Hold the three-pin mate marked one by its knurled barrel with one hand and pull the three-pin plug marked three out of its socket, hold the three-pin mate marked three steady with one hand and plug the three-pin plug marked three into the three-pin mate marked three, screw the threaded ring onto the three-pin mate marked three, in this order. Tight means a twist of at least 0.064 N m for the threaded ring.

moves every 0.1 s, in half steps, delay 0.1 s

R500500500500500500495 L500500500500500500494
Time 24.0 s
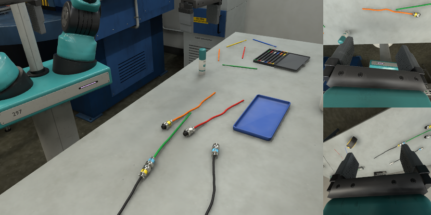C532 R431545375500600500573500568094 L525563441500600500426500432094

R516516497498494496500 L501512482496508498500
R542538492496486492493 L503530454488520497492
R563558488495480490500 L504544434484530497500
R573566488495476486493 L506546428484534497494
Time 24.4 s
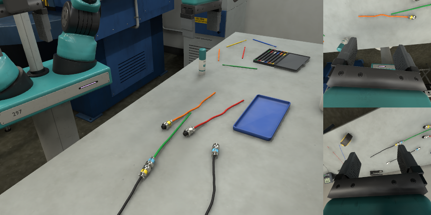C532 R437551373504600498568499573082 L525567435502600494420498440081

R577570485493474484500 L505546424482534495500
R575568485493474484493 L504544426482532495493
R577570485493474484500 L504546426482534497500
R575568485493476484494 L504546428482534497494
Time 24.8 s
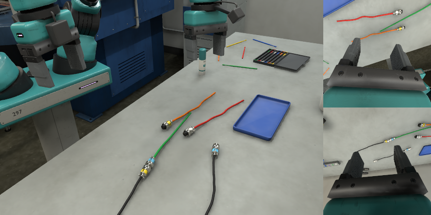C532 R454566371515599496552496585068 L526577418501598481407494463068

R579570485491476485500 L504546426480534495500
R577568485491474485493 L504544426480532495493
R575568487493474484500 L504544428482532495500
R575568487493474484493 L504546428482532495494
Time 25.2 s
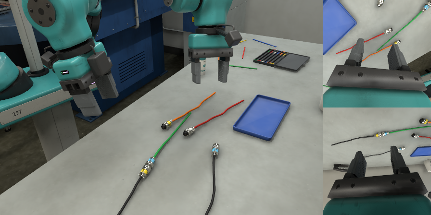C532 R471581367526596494535496594055 L527587402498595468401494488055

R577568487493474484500 L504544428482532497500
R577568487493476484493 L504546426482534497493
R573568488493476484500 L502546430482534495500
R569572488493476484492 L500546438482532495491
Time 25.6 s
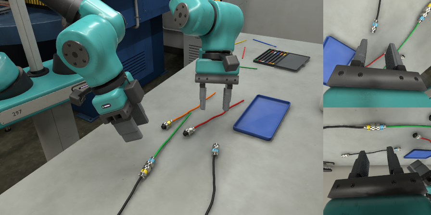C532 R485594365536593496519497598041 L528596388492591458401496511042

R551570489495482488500 L501550454486522497500
R526562494 L500558474494510500500
R508544500 L499546490
R502518500 L500520498
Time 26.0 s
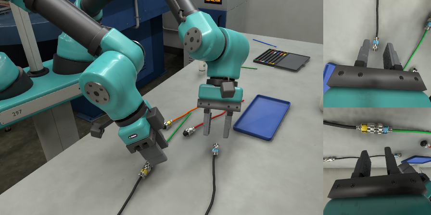C532 R496610363544590498506500600033 L528609378486587452404500528033

hold
hold
R498500500500498500500 L498500502
R496500498498484504500 L488498503500500496500
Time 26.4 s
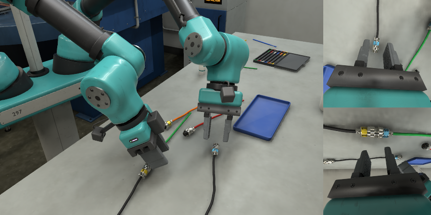C532 R496612363544590498506500600033 L528610377486587452404500528033

R492498498496470506500 L476496503500502492500
R490496497494466506500 L468494504499502490500
R490498497494464508500 L462494506499502488500
R492498496494464508500 L458494507501504488500
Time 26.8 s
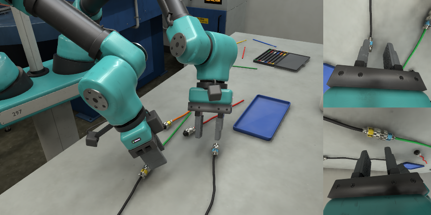C532 R494611363540592504484503599033 L522609378491587452404506529033

R490498499496466508500 L456492507501504486500
R490500499496466508500 L454494507501502486500
R490500497494464506500 L456494509501502486500
R490500497494464506500 L458494507501502488500
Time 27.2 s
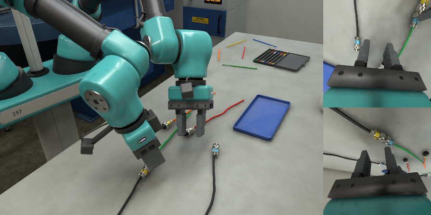C532 R492611362532594510458504591033 L513608380499588453406515531033

R490500497496464508500 L456492507499504486500
R490504497496464508500 L456494507499504486500
R490504495494464508500 L456494507501502486500
R490504495494466508500 L458494507501502488500
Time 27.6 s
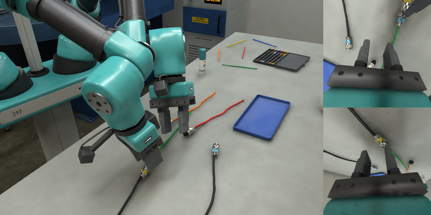C532 R490611362525596515438504578033 L505607381506588453409524533033

R490506497496466508500 L460494506499504488500
R490506497496466506500 L466496506499504490500
R490506495494466506500 L468496504500502492500
R488504495494466508500 L474494504500502492500
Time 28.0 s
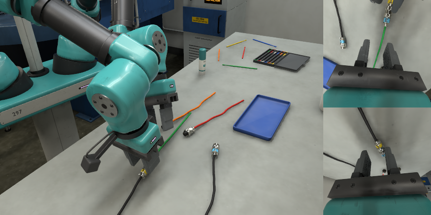C532 R488612361514598516417503556033 L495605383513587453412532535033

R490506497496466508500 L478498503500502494500
R494504496496478504500 L486500503
L494500500500500498500
hold
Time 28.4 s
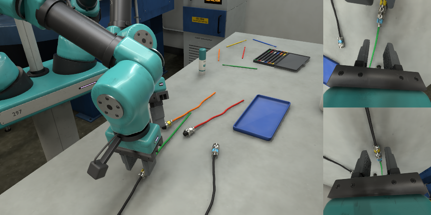C532 R486613360507599516408500539033 L491605383516587453414535536033

hold
R500514500500502500495
R502528500
R502532500
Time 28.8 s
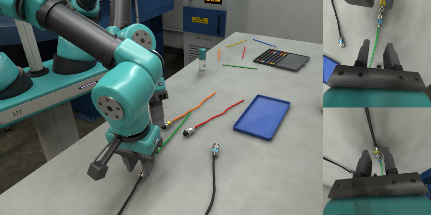C532 R486615360507599515408500539028 L491605383517587453414536536033

R500522500
R500516500
R500512500
hold
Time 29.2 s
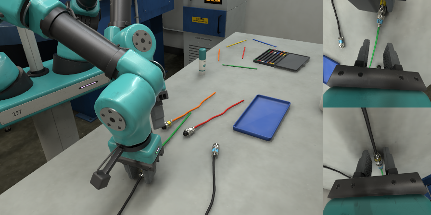C532 R486620360507599515408500539028 L491605383517587453414536536033

R500502500
R500500500500500500472
hold
R500500500
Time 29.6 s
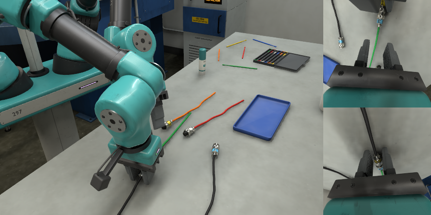C532 R486620360507599515408500540019 L491605383517587453414536536033

hold
hold
hold
R498488498502500506500
R496476494505500512500 L500502496
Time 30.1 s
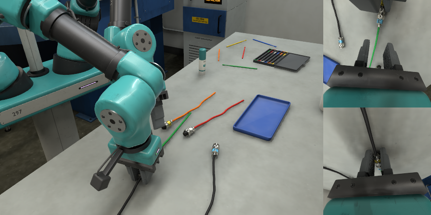C532 R486620360506599516408500540016 L491605383517587453414536536033

R496476492507500518500 L498510474
R495482490511500523500 L497520452500502500500
R495484490512500525500 L497528446
R496486492509500523500 L499528452
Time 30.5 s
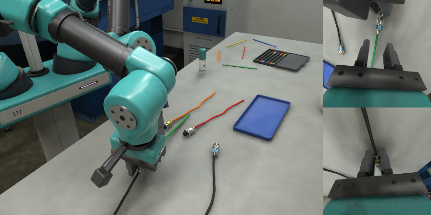C532 R485615358492597522409484539016 L491608376516587453414536537033

R498492494507500516500 L502528466
L505526480
L504514492
hold
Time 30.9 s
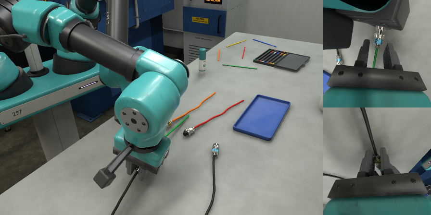C532 R484614357483595526411474538016 L491614370516587453414536537033

hold
hold
L500500498500500500494
L500498498500500500467
hold
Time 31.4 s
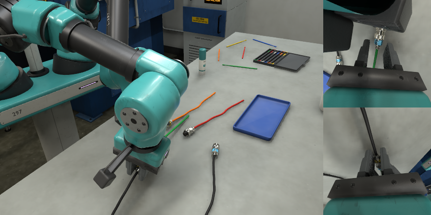C532 R484614357483595526411474538016 L491614370516587453414536537033

hold
hold
hold
hold
L502500506
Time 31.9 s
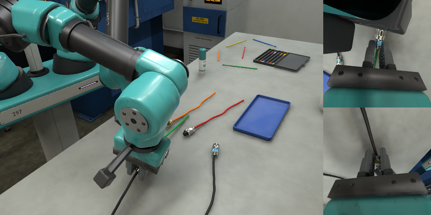C532 R484614357483595526411474538016 L491613369516587453414536537014

L505500512
L507500514
L507500516
L505500514
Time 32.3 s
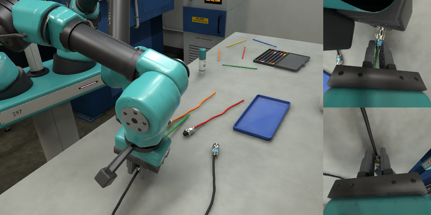C532 R485614358484595526411474538016 L492613371516586452414536537014

L505502510
L505502510
R496498492 L505500512502500500500
L505498514
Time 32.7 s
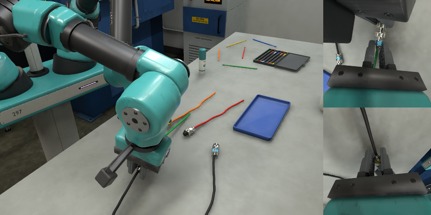C532 R485614358484595526411474538016 L492613372516586452414536537014

L505500514
L505500510
hold
hold
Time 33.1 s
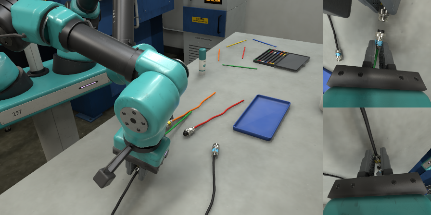C532 R484614357483595526411474538016 L493613375516587453414536537014

hold
R502510500493500486500 L514478495502488502500
R502518500488500473500 L528456492504474506500
R500518500486500469500 L530446492504468508500
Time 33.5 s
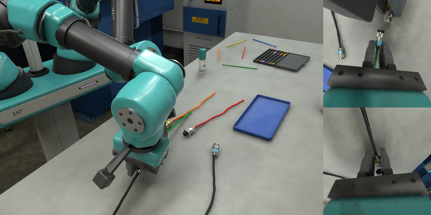C532 R485615357490597523410481539016 L495610374518587454412534532014

R502520500488500471500 L530450496505468510500
R502516500493500480500 L535466518505472516500
R500516500498500492517 L541482544503476522500
R500512502 L544496559502480526500
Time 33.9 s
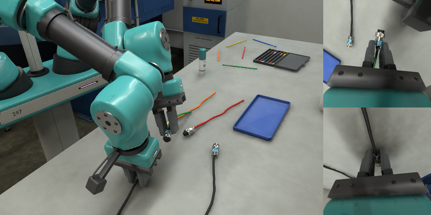C532 R485619357507598516408500539016 L503602377518591461404524512014

L542502566502482530500
R500500500 L538504560504488530500
R500496500 L529502548504498530500
R502472500 L518504537506506532500
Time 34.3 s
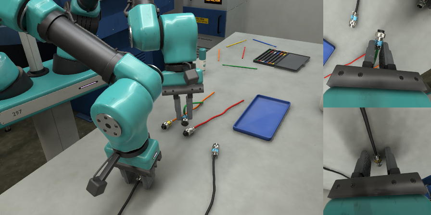C532 R485620357507598516408500539033 L511602389504593463400505502014

R508444504 L514502531506510532500
R535444514496498498500 L512502527506512532500
R566462526494496496500 L512502527506512534500
R584484533496494494500 L514500529506512534500
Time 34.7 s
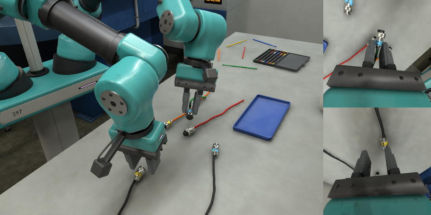C532 R490610359508599514408502538033 L514602397477592468403479509014

R588496535494492494500 L514500529506514532500
R594502538494492494500 L514500529506514532500
R592502537494494494500 L514498529504512532500
R584502533494494494500 L514500527504512530500
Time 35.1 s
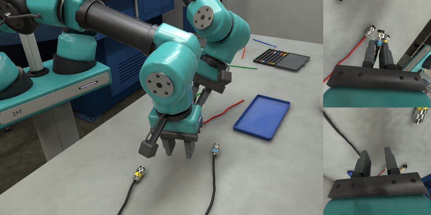C532 R510609367511599510406507533033 L517602403453585475412456516014

R578502529494494494500 L512500525506510528500
R563510522496496494500 L507500520505508522500
R545528517
R525530509498498498500 L500500502
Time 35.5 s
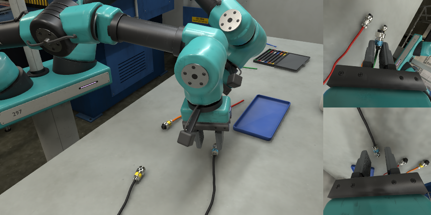C532 R525611373514599507405512529033 L519602408437575481422440521014

R510520505 L500500500500500500500
R502502500
hold
hold
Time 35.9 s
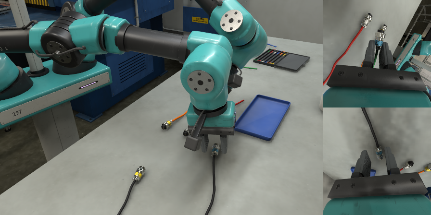C532 R527614374515599506405512529033 L519602408437575481423440521014

R500512502500500500495
R500524504
R500524502
R500518500
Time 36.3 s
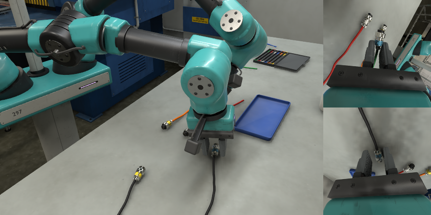C532 R527617374515599507405512529028 L519602408437575481422440521014

R500514500
R500510500
R500506500
hold
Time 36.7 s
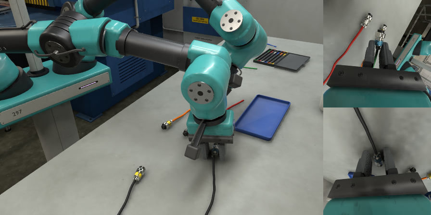C532 R527620375515599506405512528028 L519602408437575481422440521014

hold
R500500498500498500472
hold
hold
hold
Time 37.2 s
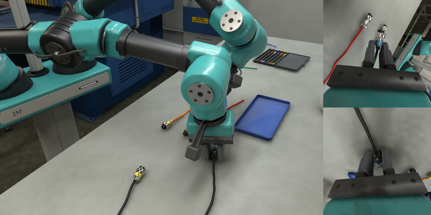C532 R527620374515599507405512528021 L519602408437575481422440521014

hold
hold
R494486502500500494500
R486472503497500490500
R480464503495500486500
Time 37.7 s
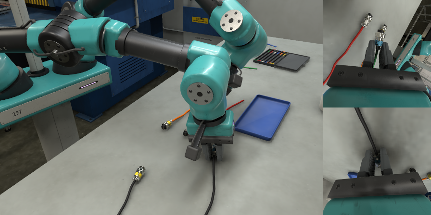C532 R527620375516598507405514528016 L519602408437575481422440521014

R478472507495500480500
R474470508492500474500 L498500498
R470468508492500470500 L489508483
R467464510492500466500 L478514467
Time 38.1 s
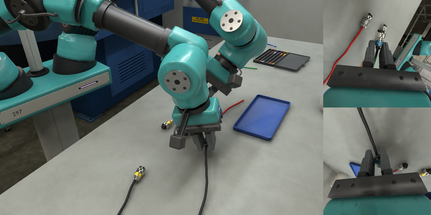C532 R522613376530595502408529527016 L519602408437575481422440521014

R463464510492500466500 L474516462
R465466512490500469500 L476514465500498502500
R478478507493500480500 L485510479
R492490502
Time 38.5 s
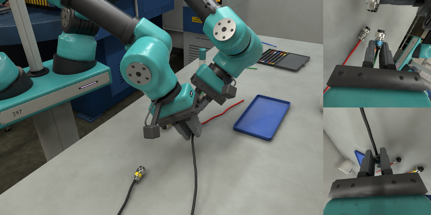C532 R515605378552585496418552524016 L514605401437575481423440520014

R500500500
hold
hold
hold
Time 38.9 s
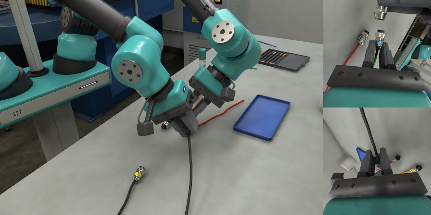C532 R514604378555583495420554524016 L514606400436575481423440520014

L512492493500500506500
L519486487503500510500
L513492485502500508500
L505496484
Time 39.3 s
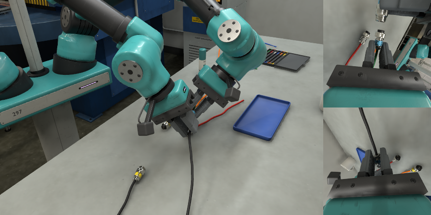C532 R514604378555583495419554524016 L516604398434573482425436519014

L499498484
L497498484
L497500486
L497502488
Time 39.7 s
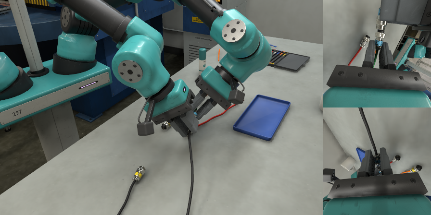C532 R514604378555583494419554524016 L516603395433572482426435519014

L497502488495498488500
L497502488493498480500
L495500488495500490500
L493502488500500504500
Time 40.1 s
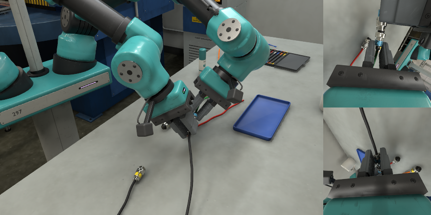C532 R514604377555584494419554524016 L516603394436575481423440520014

L493502486502498506500
L493504484
L493504482
L493504482
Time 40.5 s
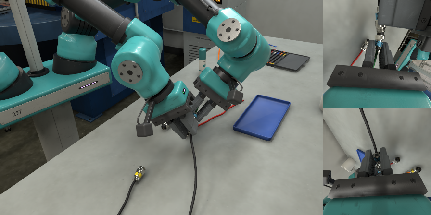C532 R514604377554584494419554524016 L516603392436575481423439520015

hold
hold
hold
hold
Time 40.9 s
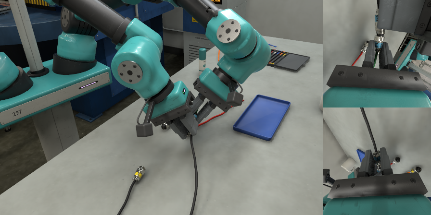C532 R514604376554584493419554524016 L515603391436575482423439520014

hold
L496504498
L498502504
L498500504506494498500
L496498500514488495500
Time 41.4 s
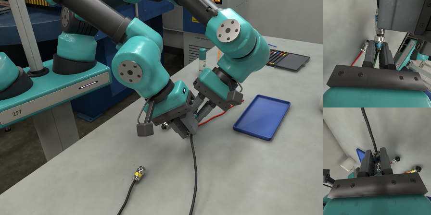C532 R514604377555584494419554523016 L516603392436575481423439519014

L494496500520486495500
L494496500520486495500
L494496500520488495500
L494496500518488495500
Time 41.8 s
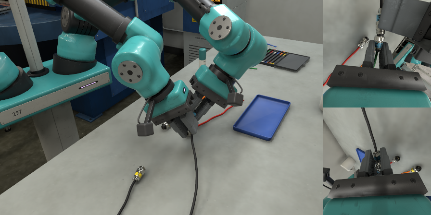C532 R514604378555584495419554523016 L515602393441580486419441503014

L496498500
L498500500504498498500
hold
L498500498500500500500
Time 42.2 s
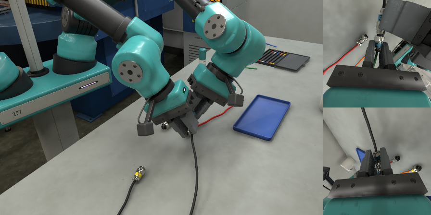C532 R514604378555584495419554523016 L514601393444582488418443496014

hold
hold
L496502498496496500500
L496502496494492498500
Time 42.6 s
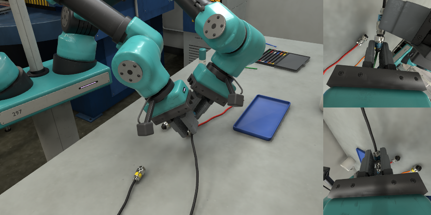C532 R514604378555584495419554524016 L514601393444582488418443496014

L496502494494494498500
L498502492
L498502494
hold
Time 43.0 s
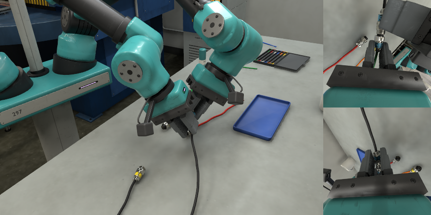C532 R514604377555584494419554524016 L514601392445582484418443495014

hold
hold
hold
L498502496498500494500
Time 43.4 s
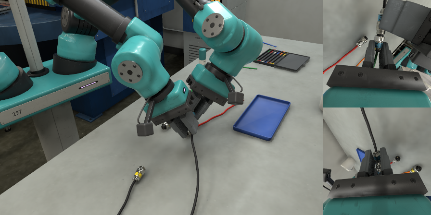C532 R514604377555584494419554524016 L514601392445582484418443495014

L498502498497502486500
L500502498497504482500
L500502498497506480500
L500502498497506480500
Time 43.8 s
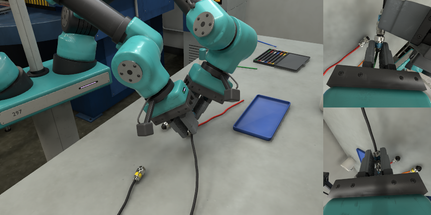C532 R514604377555584494419554524016 L514602392453587483412452497014

L500500498499504482500
L498500496500502496500
L498502494500500508500
L498502496500498508500
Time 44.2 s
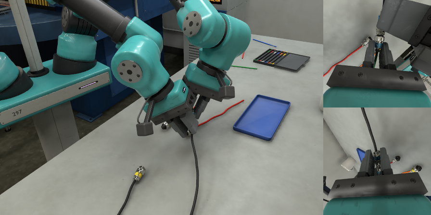C532 R514604377555584494419554524016 L514602392459590484409458500014

hold
hold
hold
L498502494
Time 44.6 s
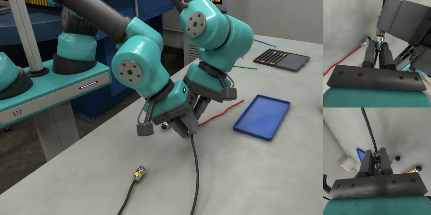C532 R514604377555584494419554524016 L514602392457589484410456499014

L497504490
L497504488
L497504486
L495504484
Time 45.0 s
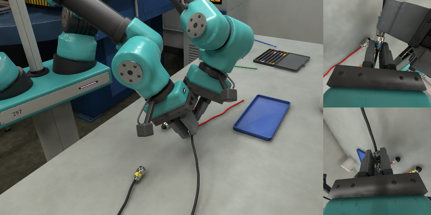C532 R514604377555584494420554524016 L514602391457589484410456499014

L495506484
hold
hold
hold
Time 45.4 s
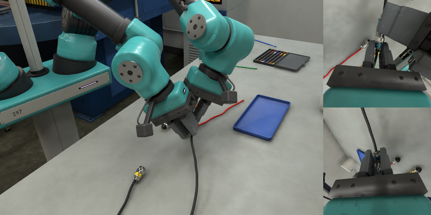C532 R514604377554584493420554524016 L514602390457589484410456499014

L498500502
R503498512504498498510 L499498512
R502498508502498498508 L499498510
R500500502
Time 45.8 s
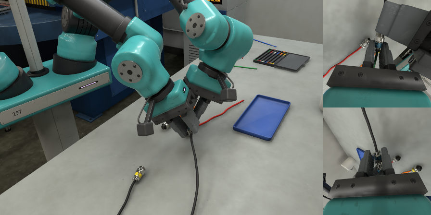C532 R514604378555583495420555524025 L514602391457589484410456499014

hold
R500500500502500502500 L502500502498500502500
R500500498502500506500 L504502500490506503500
R500502498503502512500 L504506500482512505500
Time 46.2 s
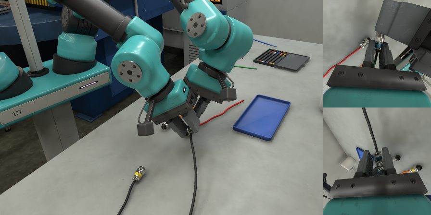C532 R514604378554584496419554524024 L514602392456588483411455500014

R498502498501502514500 L504508500478514507500
R498502498501500514500 L506508500478514507500
R500502496503500514500 L506506498478514505500
R500502498503502512500 L504506498480514505500
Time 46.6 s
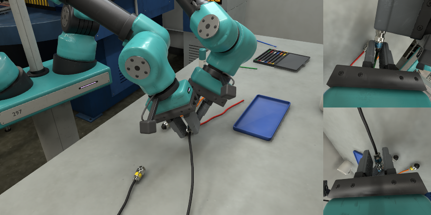C532 R514604378547588496415546525024 L515604391451583475413453515014

R500502500500502508500 L504504500488508505500
R500500500
hold
R500500498500500500475
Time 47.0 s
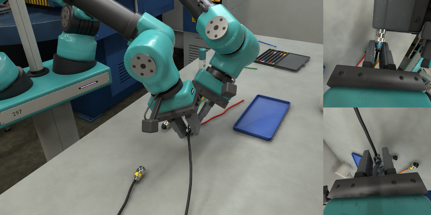C532 R514605377541591497412541526024 L516604391447579471416452525014

hold
R500500500
hold
hold
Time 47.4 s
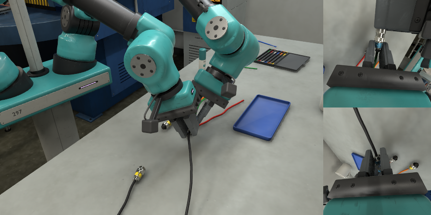C532 R514605377541591497412541526016 L516604391447579471416452524014

hold
hold
hold
hold
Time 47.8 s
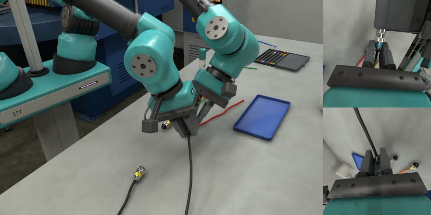C532 R514605377541591497412541526016 L516604391447579471416452524014

L500500500500502500510
L500500500500502500509
hold
hold
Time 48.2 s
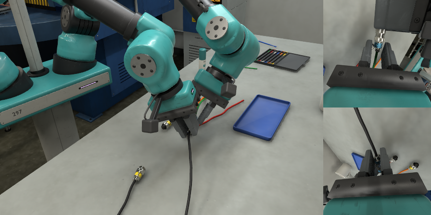C532 R514605377541591496412541526016 L516604391446579471416452525023

L500500500498500498500
L500500502487498489500
L502500502477494479500
L504498502472494476500
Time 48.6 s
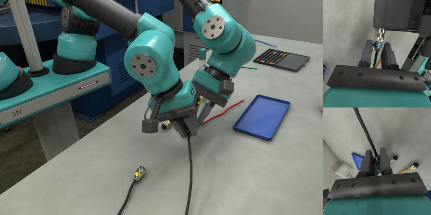C532 R514605377541591497412541526016 L516604391451580465413459527023

L504500502472494476500
L502498500472494476500
L502498500472494476500
L502498498474496475500
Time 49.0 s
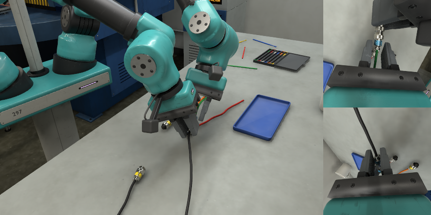C532 R514605377541591497412541526016 L516604391468578447406482529023

L504498498476496473500
L500498496478498469500
L500496496482500467500
L500496494484502467500
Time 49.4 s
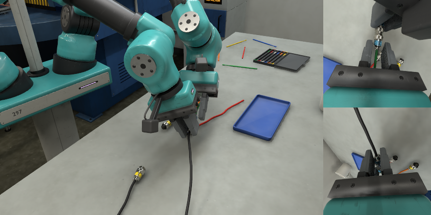C532 R514605377541591497412541526016 L517604391486573433404507528023

L499494490484502467500
L497494486486500471500
L495494482489500477500
L497494486
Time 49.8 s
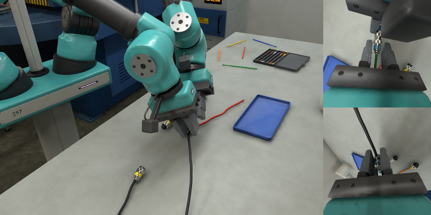C532 R514605377541591497412541526016 L516603388501567425409532527023

L504496492498500496500
L514520495
L518544495
L506538498
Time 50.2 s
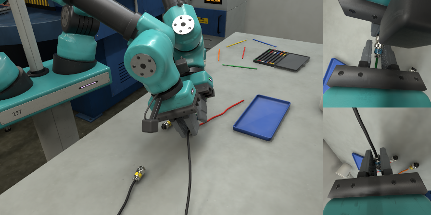C532 R514605377541591496413541526016 L518605386504565424411536527023

R498498500 L490512503
L480478505
L480456503
L492464500
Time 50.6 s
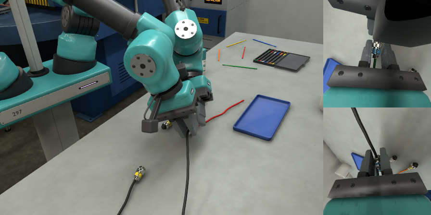C532 R513605377541591497412541526016 L516605387504565424411536526024

L508488496
L520520493
L520544495
L508538500
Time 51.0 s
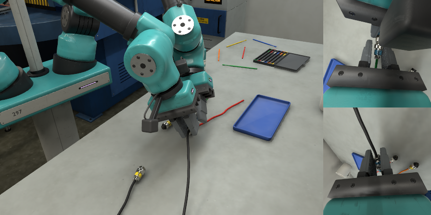C532 R514605377542591496413541526016 L518605386504565424411536527023

L490514503
L480480505
L480456505
L492460502
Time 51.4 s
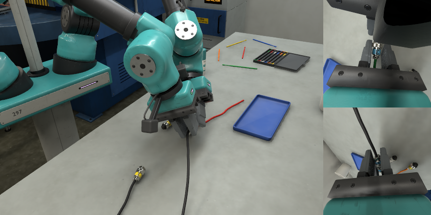C532 R513605377541591497412540526016 L516605386504565424410536526024

L508486498
L520520493
L520544495
L506536500
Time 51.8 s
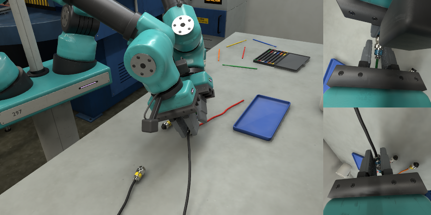C532 R514605377542591496413541526016 L517604386504565424410536527024

L490514503
L480478505
L482458505
L492462502
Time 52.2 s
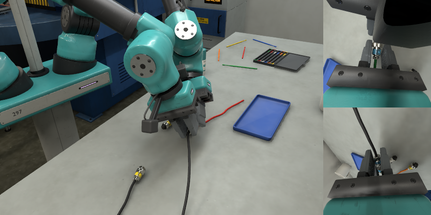C532 R513605377541591497412541526016 L516605386504565424411536526023

L508486498
L520518493
L520544493
L506538498
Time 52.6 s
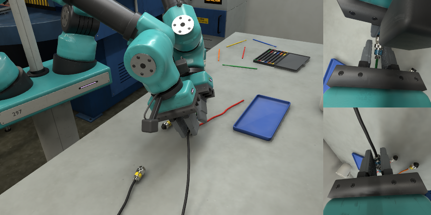C532 R514605377541591496413541526016 L518605386504565424411536527024

L490512505
L482478507
L482458505
L492462500
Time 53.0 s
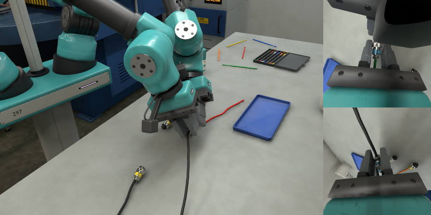C532 R513605377541591497412541526016 L516605386504565424411536526023

L508488498
L518520495
L518542495
L506534498
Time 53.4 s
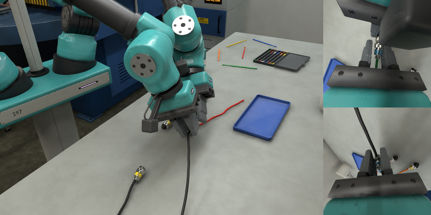C532 R514605377542591496413541526016 L517604386504565424411536527023

L492512502
L482480505
L480460505
L488466503
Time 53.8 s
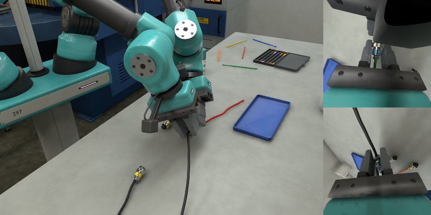C532 R513605377541591497412541526016 L516605386504565424411536526024

L500486500
hold
L502498500
hold
hold
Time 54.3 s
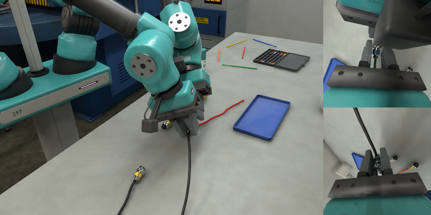C532 R514605377541591497412541526016 L515602387504565424411536526023

L504500498
L510502497
L516522495
L516540495
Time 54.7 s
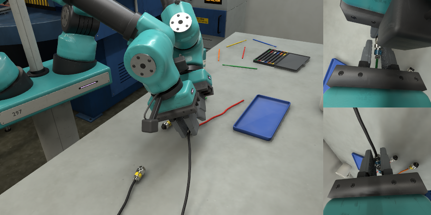C532 R514605377542591496413541526016 L517603386504565424411536527024

L506534498
L490514505
L482482507
L482460505
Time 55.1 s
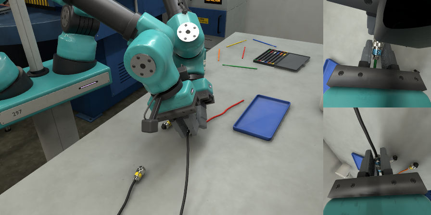C532 R513605377541591497412540526016 L517608386504565424410536526024

L494464500
L508488498
L518518495
L518540495
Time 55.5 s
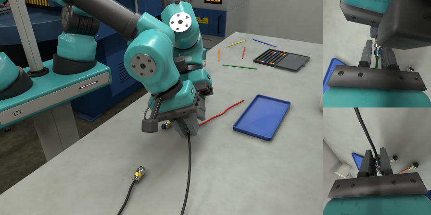C532 R514605377541591496413541526016 L517603386504565424411536526024

L506534498
L490512503
L482482505
L482460505
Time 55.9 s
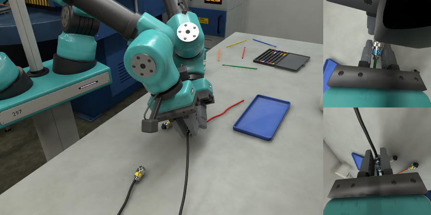C532 R513605377541591497412541526016 L517608386504565424410536526024

L494466502
L510488497
L518516493
L516538495
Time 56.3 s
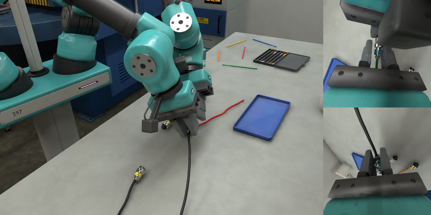C532 R514605377541591497412541526016 L516602386504565424411536526023

L506534500
L490512503
L482482505
L482462505
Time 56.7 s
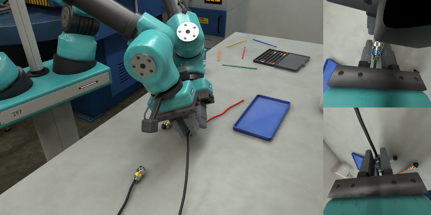C532 R513605377541591497412541526016 L517608386504565424410536526024

L494466500
L510488497
L518516495
L516538495
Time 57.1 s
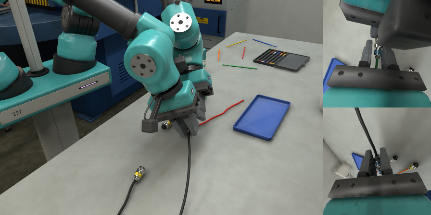C532 R514605377542591496413541526016 L517603386504565424411536526024

L504532498
L490512503
L482482505
L484464505
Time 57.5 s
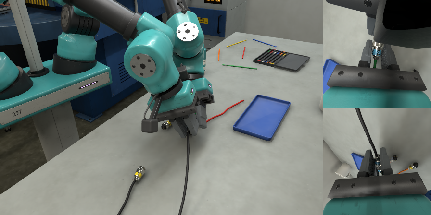C532 R513605377541591497412541526016 L517608386504565424410536526024

L496470502
L510488497
L518514495
L516536495
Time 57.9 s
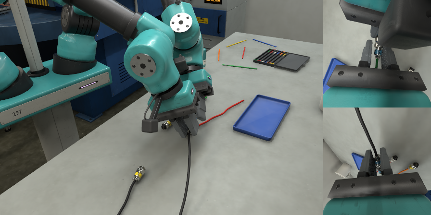C532 R514605377542591496413541526016 L517603386504565424411536527024

L504532498
L490512503
L484484505
L484466505
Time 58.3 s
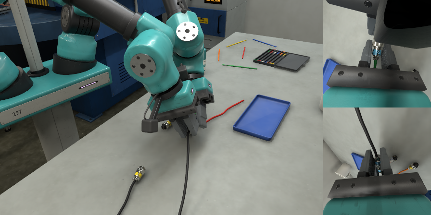C532 R513605377541591497412541526016 L517607386504565424410536526024

L494468502
L508488498
L518514495
L516534495
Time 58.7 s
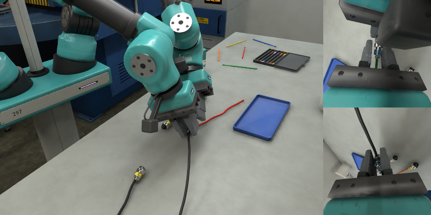C532 R514605377541591496413541526016 L517603386504565424411536526024

L504530498
L490514503
L484486505
L484466505
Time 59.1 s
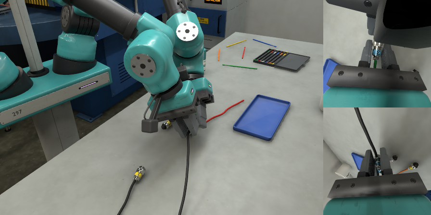C532 R513605377541591497412541526016 L517607386504565424410536526024

L494468502
L510488497
L518514495
L516534495
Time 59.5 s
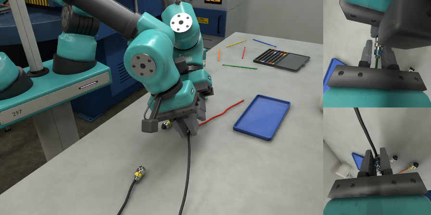C532 R514605377541591497412541526016 L516602386504565424411536526023

L504530498
L490512503
L482486505
L484466505
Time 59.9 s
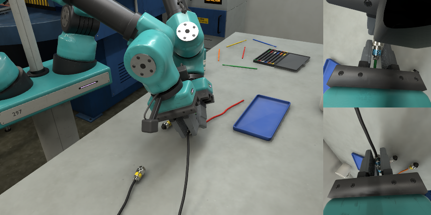C532 R513605377541591497412541526016 L517607386504565424410536526024

L490470503
L500486500500502502500
L504500498503502514500
L502506500508500526500
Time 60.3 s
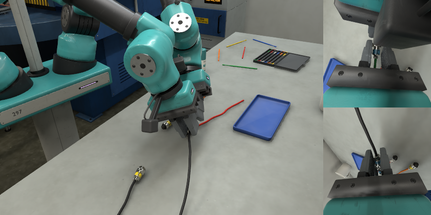C532 R514605377541591497412541526016 L516602387502565424410534527023

L500504500507500520500
L500500500
hold
hold
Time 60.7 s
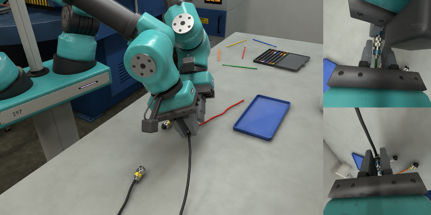C532 R514605377541591496412541526016 L516603387495568427407523528023

L498504500505500514500
L498506500508500528500
L500508502510500531500
L500508502510500533500
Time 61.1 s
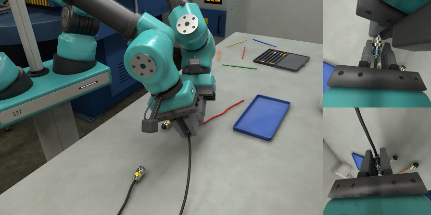C532 R514605377541591496412541526016 L515604387486569429405510529023

L500506500510500533500
L498506500508500532500
L498502500505500518500
L500500500502500506500
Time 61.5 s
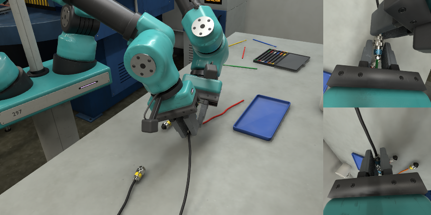C532 R514605377541591496412541526016 L515606387470569434405485528023

L500500500
hold
L500500500500500500477
hold
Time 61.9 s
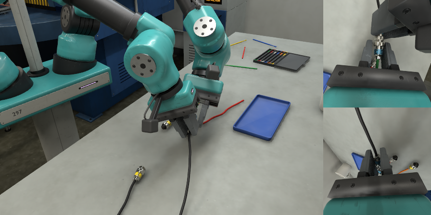C532 R514605377541591496412541526016 L515605387469569435405484528023

hold
hold
L500500500498500498500
L502500500495500484500
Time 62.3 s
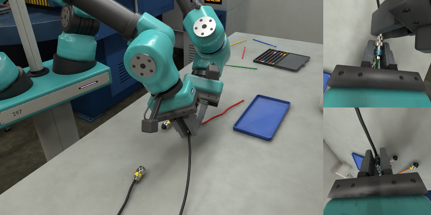C532 R514605377541591496412541526016 L515605387469569435405484528018

L504500500492500470500
L504498500490500467500
L504498500490500465500
R500500500500500500500 L504500500490500467500
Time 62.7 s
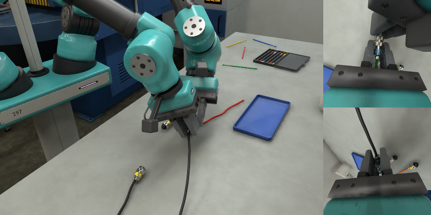C532 R514605377541591497412541526016 L516605387481570431404502528018

L504500500490500469500
L504498500490500469500
L502496498490500473500
L502498498495502482500
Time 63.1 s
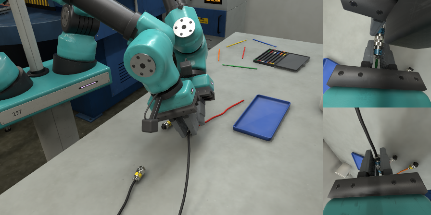C532 R513605377541591497412541526016 L517605387501566425409531527018

hold
hold
R500502500
L498500500500500500510
L500500500500500500506
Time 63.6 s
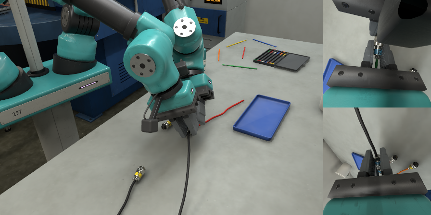C532 R513604377541591497412541526016 L517605386503565424411536527018

hold
L500500500
L498498500
L496490502
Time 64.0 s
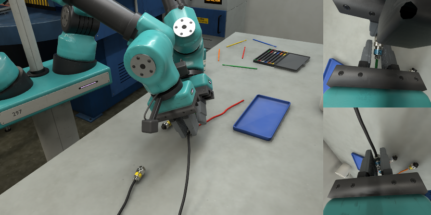C532 R513605377541591497412541526016 L517605386504565424411536527024

L494482502
L498484500
L506494500
L514518497
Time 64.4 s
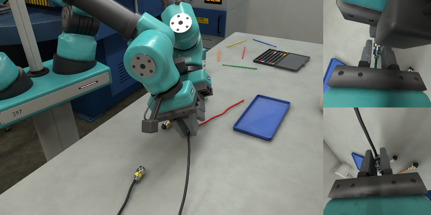C532 R513605377541591497412541526016 L516602387503565424411536527024

L516536495
L504530498
L490510505
L482484507
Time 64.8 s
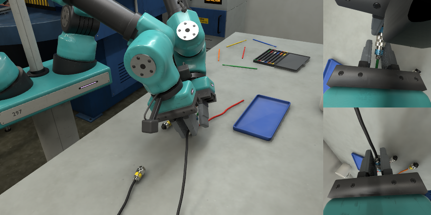C532 R514605377541591497412541526016 L518607386503565424411536527024

L484466505
L494470500
L510488495
L518514495
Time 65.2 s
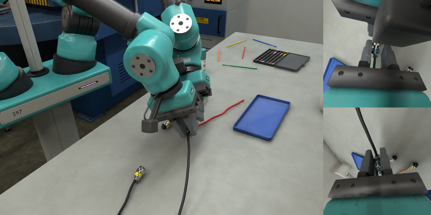C532 R513605377541591497412541526016 L516603387504565424411536527024

L516536495
L504530498
L490514503
L482484505
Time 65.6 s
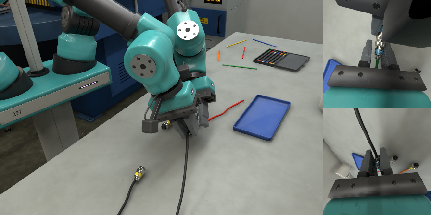C532 R514605377541591497412541526015 L518607386503565424411536527024

L484466505
L496470502
L510488497
L518514493
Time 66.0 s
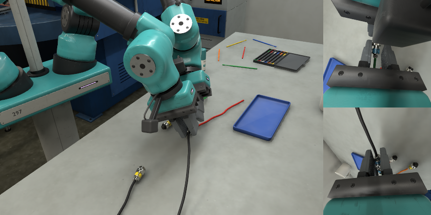C532 R513605377541591497412541526016 L516603387503565424411536527024

L516534495
L504530500
L490512503
L482484505
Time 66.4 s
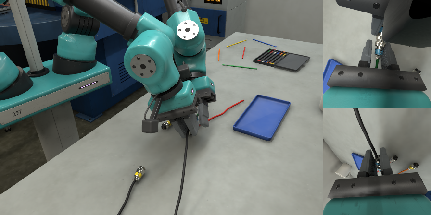C532 R514605377541591497413541526016 L518607386503565424411536527024

L484464505
L496470502
L510490495
L518516493
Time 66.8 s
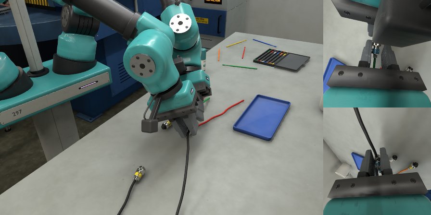C532 R513605377541591497412541526016 L515603387504565424411536527024

L516534495
L504528500
L490512505
L482486505
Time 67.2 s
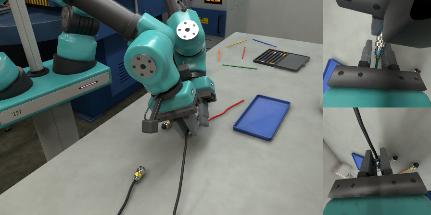C532 R514605377541591497412541526016 L518607386503565424411536527024

L484466505
L490470503
L502488498500500502500
L504500498503500514500
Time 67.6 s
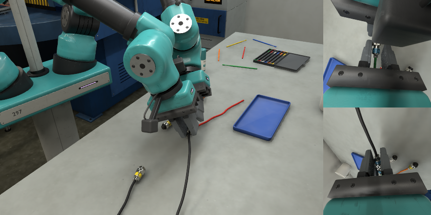C532 R513605377541591497412541526016 L515603387504565424411536527024

L502506500508500528500
L498508502510500533500
L498508502510500533500
L498508500510500531500
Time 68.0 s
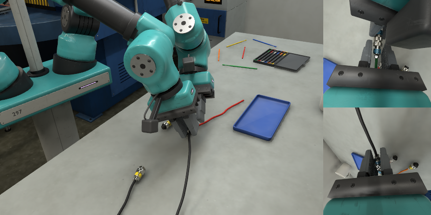C532 R514605377541591497412541526016 L516604387492568427406519528024

L500506500510500533500
L500504500510500533500
L498506502510500529500
L498504500505500518500
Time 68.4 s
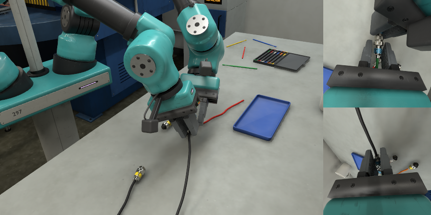C532 R514605377541591497412541526016 L515605387475570433404493528024

hold
hold
hold
L500502500500500500477
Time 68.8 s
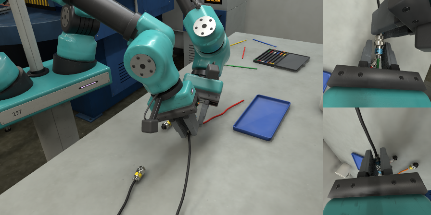C532 R513605377541591497412541526016 L515605387469569434405485528024

hold
L500500500
hold
L500500500500500498500
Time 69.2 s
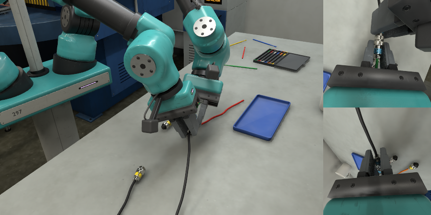C532 R514605377541591497412541526016 L515606387469569434405485528018

L502500500495500486500
L504500500490500473500
L504500498490500465500
L506500498490500465500
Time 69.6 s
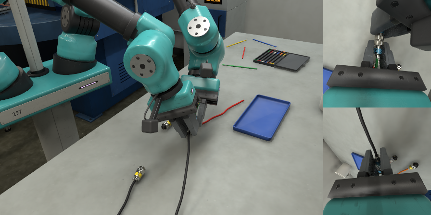C532 R514605377542591497412541526016 L516606387479569431404499528018

L504498500490500467500
L504498500490500467500
L504498498490500467500
L504498498492500472500
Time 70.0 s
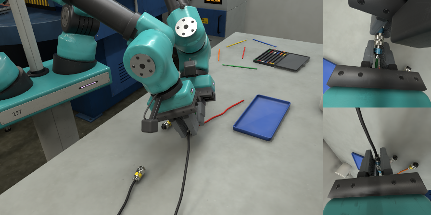C532 R513605377542591497413541526016 L517605387496567426407525527018

L502498500495500482500
hold
hold
hold
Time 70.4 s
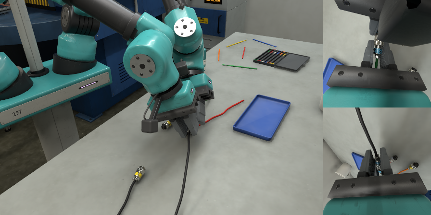C532 R514605377542591497413541526016 L517605387503565424410536526018

hold
L500500500500500500516
hold
hold
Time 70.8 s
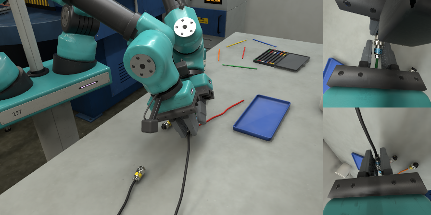C532 R513605377541591497412541526016 L517605387503565424410535526027

hold
L500498504
L504488526
L507474550
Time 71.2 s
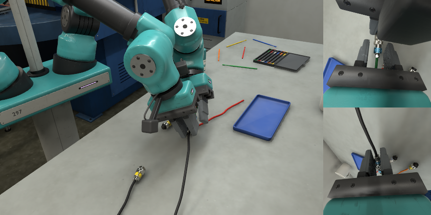C532 R513605377541591497412541526016 L517605388503565424410535527034

L512460561
R504502500502500502500 L514452563
R518520497505500516500 L519446557
R532538494508500528500 L521444551
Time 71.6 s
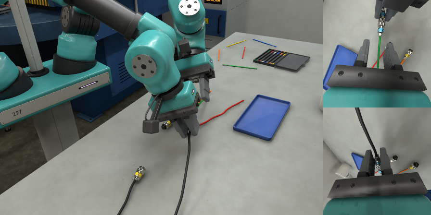C532 R514605377540592498412539526016 L520596401504565424410536526034

R534544496508500532500 L519448543
R532538496508500530500 L516454535
R528534496508500526500 L512470525
R522528497507500522500 L507484514
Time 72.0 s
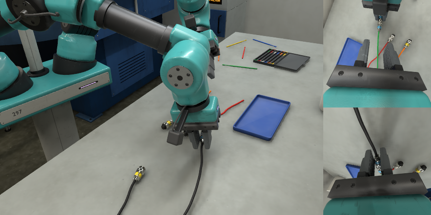C532 R521614376518598504405516528016 L524585410503565424410536526034

R516522497505500516500
R512522499503500510500
R506520500
R502514500
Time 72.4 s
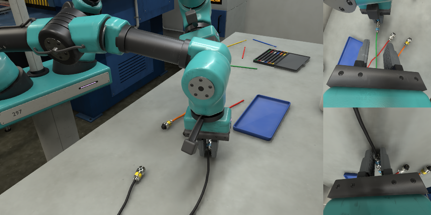C532 R524619376508599507404505528016 L524584411503565424410535526034

hold
hold
hold
R500500500500500500517
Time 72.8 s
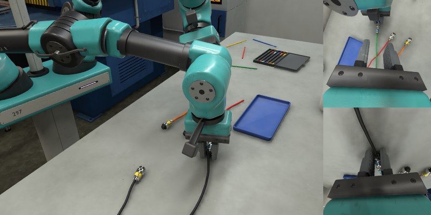C532 R524620376507599507404505528016 L524584411503565424410536526034

hold
hold
hold
R500496500
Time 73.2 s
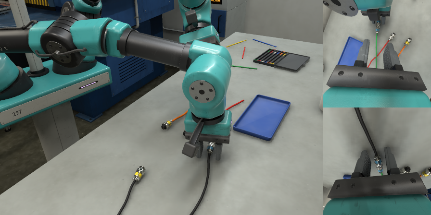C532 R524620376507599507404505528033 L524584411503565424410536526034

R498472498
R494442498
R480428495
R463426490
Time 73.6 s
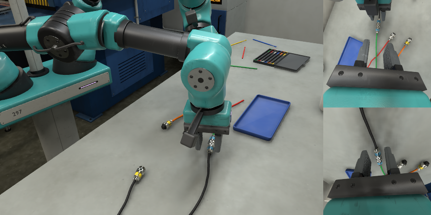C532 R523612376508599507404505528033 L524584411503565424410535526034

R455430487
R457440489
R474466494
hold
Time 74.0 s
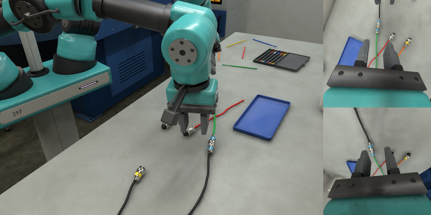C532 R515598373508599507404505528033 L524584411503565424410535526034

hold
R500500500
hold
hold
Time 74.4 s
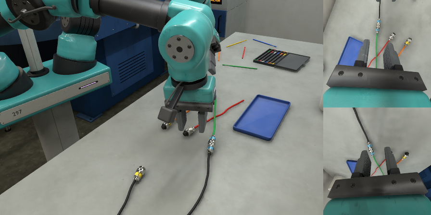C532 R514598373507599507404505528033 L524584411503565424410536526034

hold
hold
hold
hold
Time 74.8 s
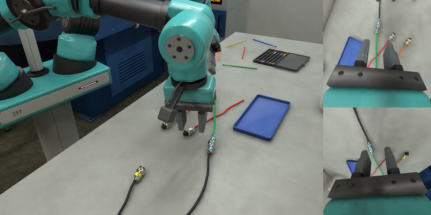C532 R514598373507599507404505528033 L524584411503565424410536526034

hold
hold
hold
hold
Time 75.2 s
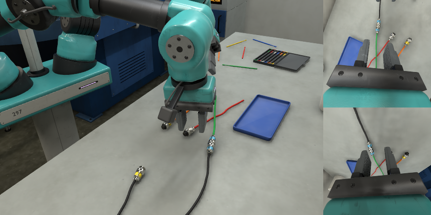C532 R514598373507599507404505528033 L524584411503565424410536526034

hold
hold
hold
hold
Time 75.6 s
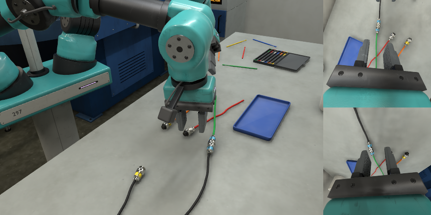C532 R514598373507599507404505528033 L524584411503565424410536526034

hold
hold
hold
hold
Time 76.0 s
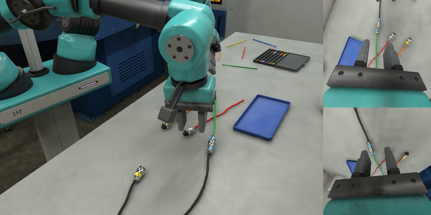C532 R514598373507599507404505528033 L524584411503565424410536526034

hold
hold
hold
hold
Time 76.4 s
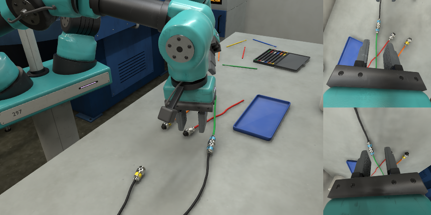C532 R514598373507599507404505528033 L524584411503565424410536526034

hold
hold
hold
hold
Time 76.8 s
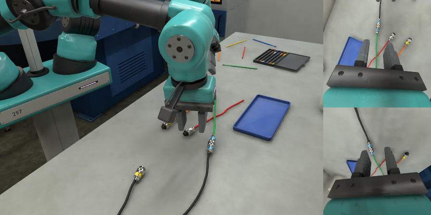C532 R514598373507599507404505528033 L524584411503565424410536526034

hold
hold
hold
hold
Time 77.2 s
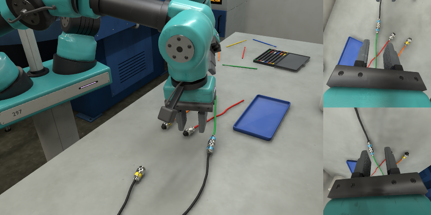C532 R514598373507599507404505528033 L524584411503565424410536526034

hold
hold
hold
hold
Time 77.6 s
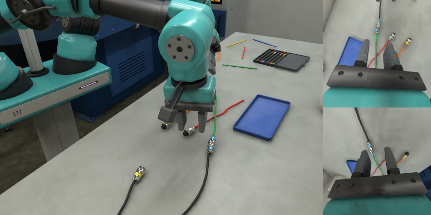C532 R514598373507599507404505528033 L524584411503565424410536526034

hold
hold
hold
hold
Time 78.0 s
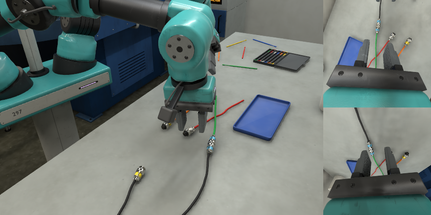C532 R514598373507599507404505528033 L524584411503565424410536526034

hold
hold
hold
hold
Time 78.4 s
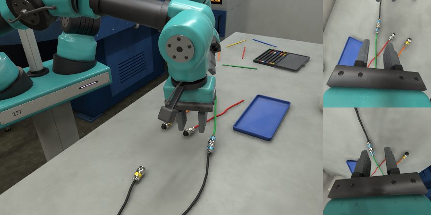C532 R514598373507599507404505528033 L524584411503565424410536526034

done
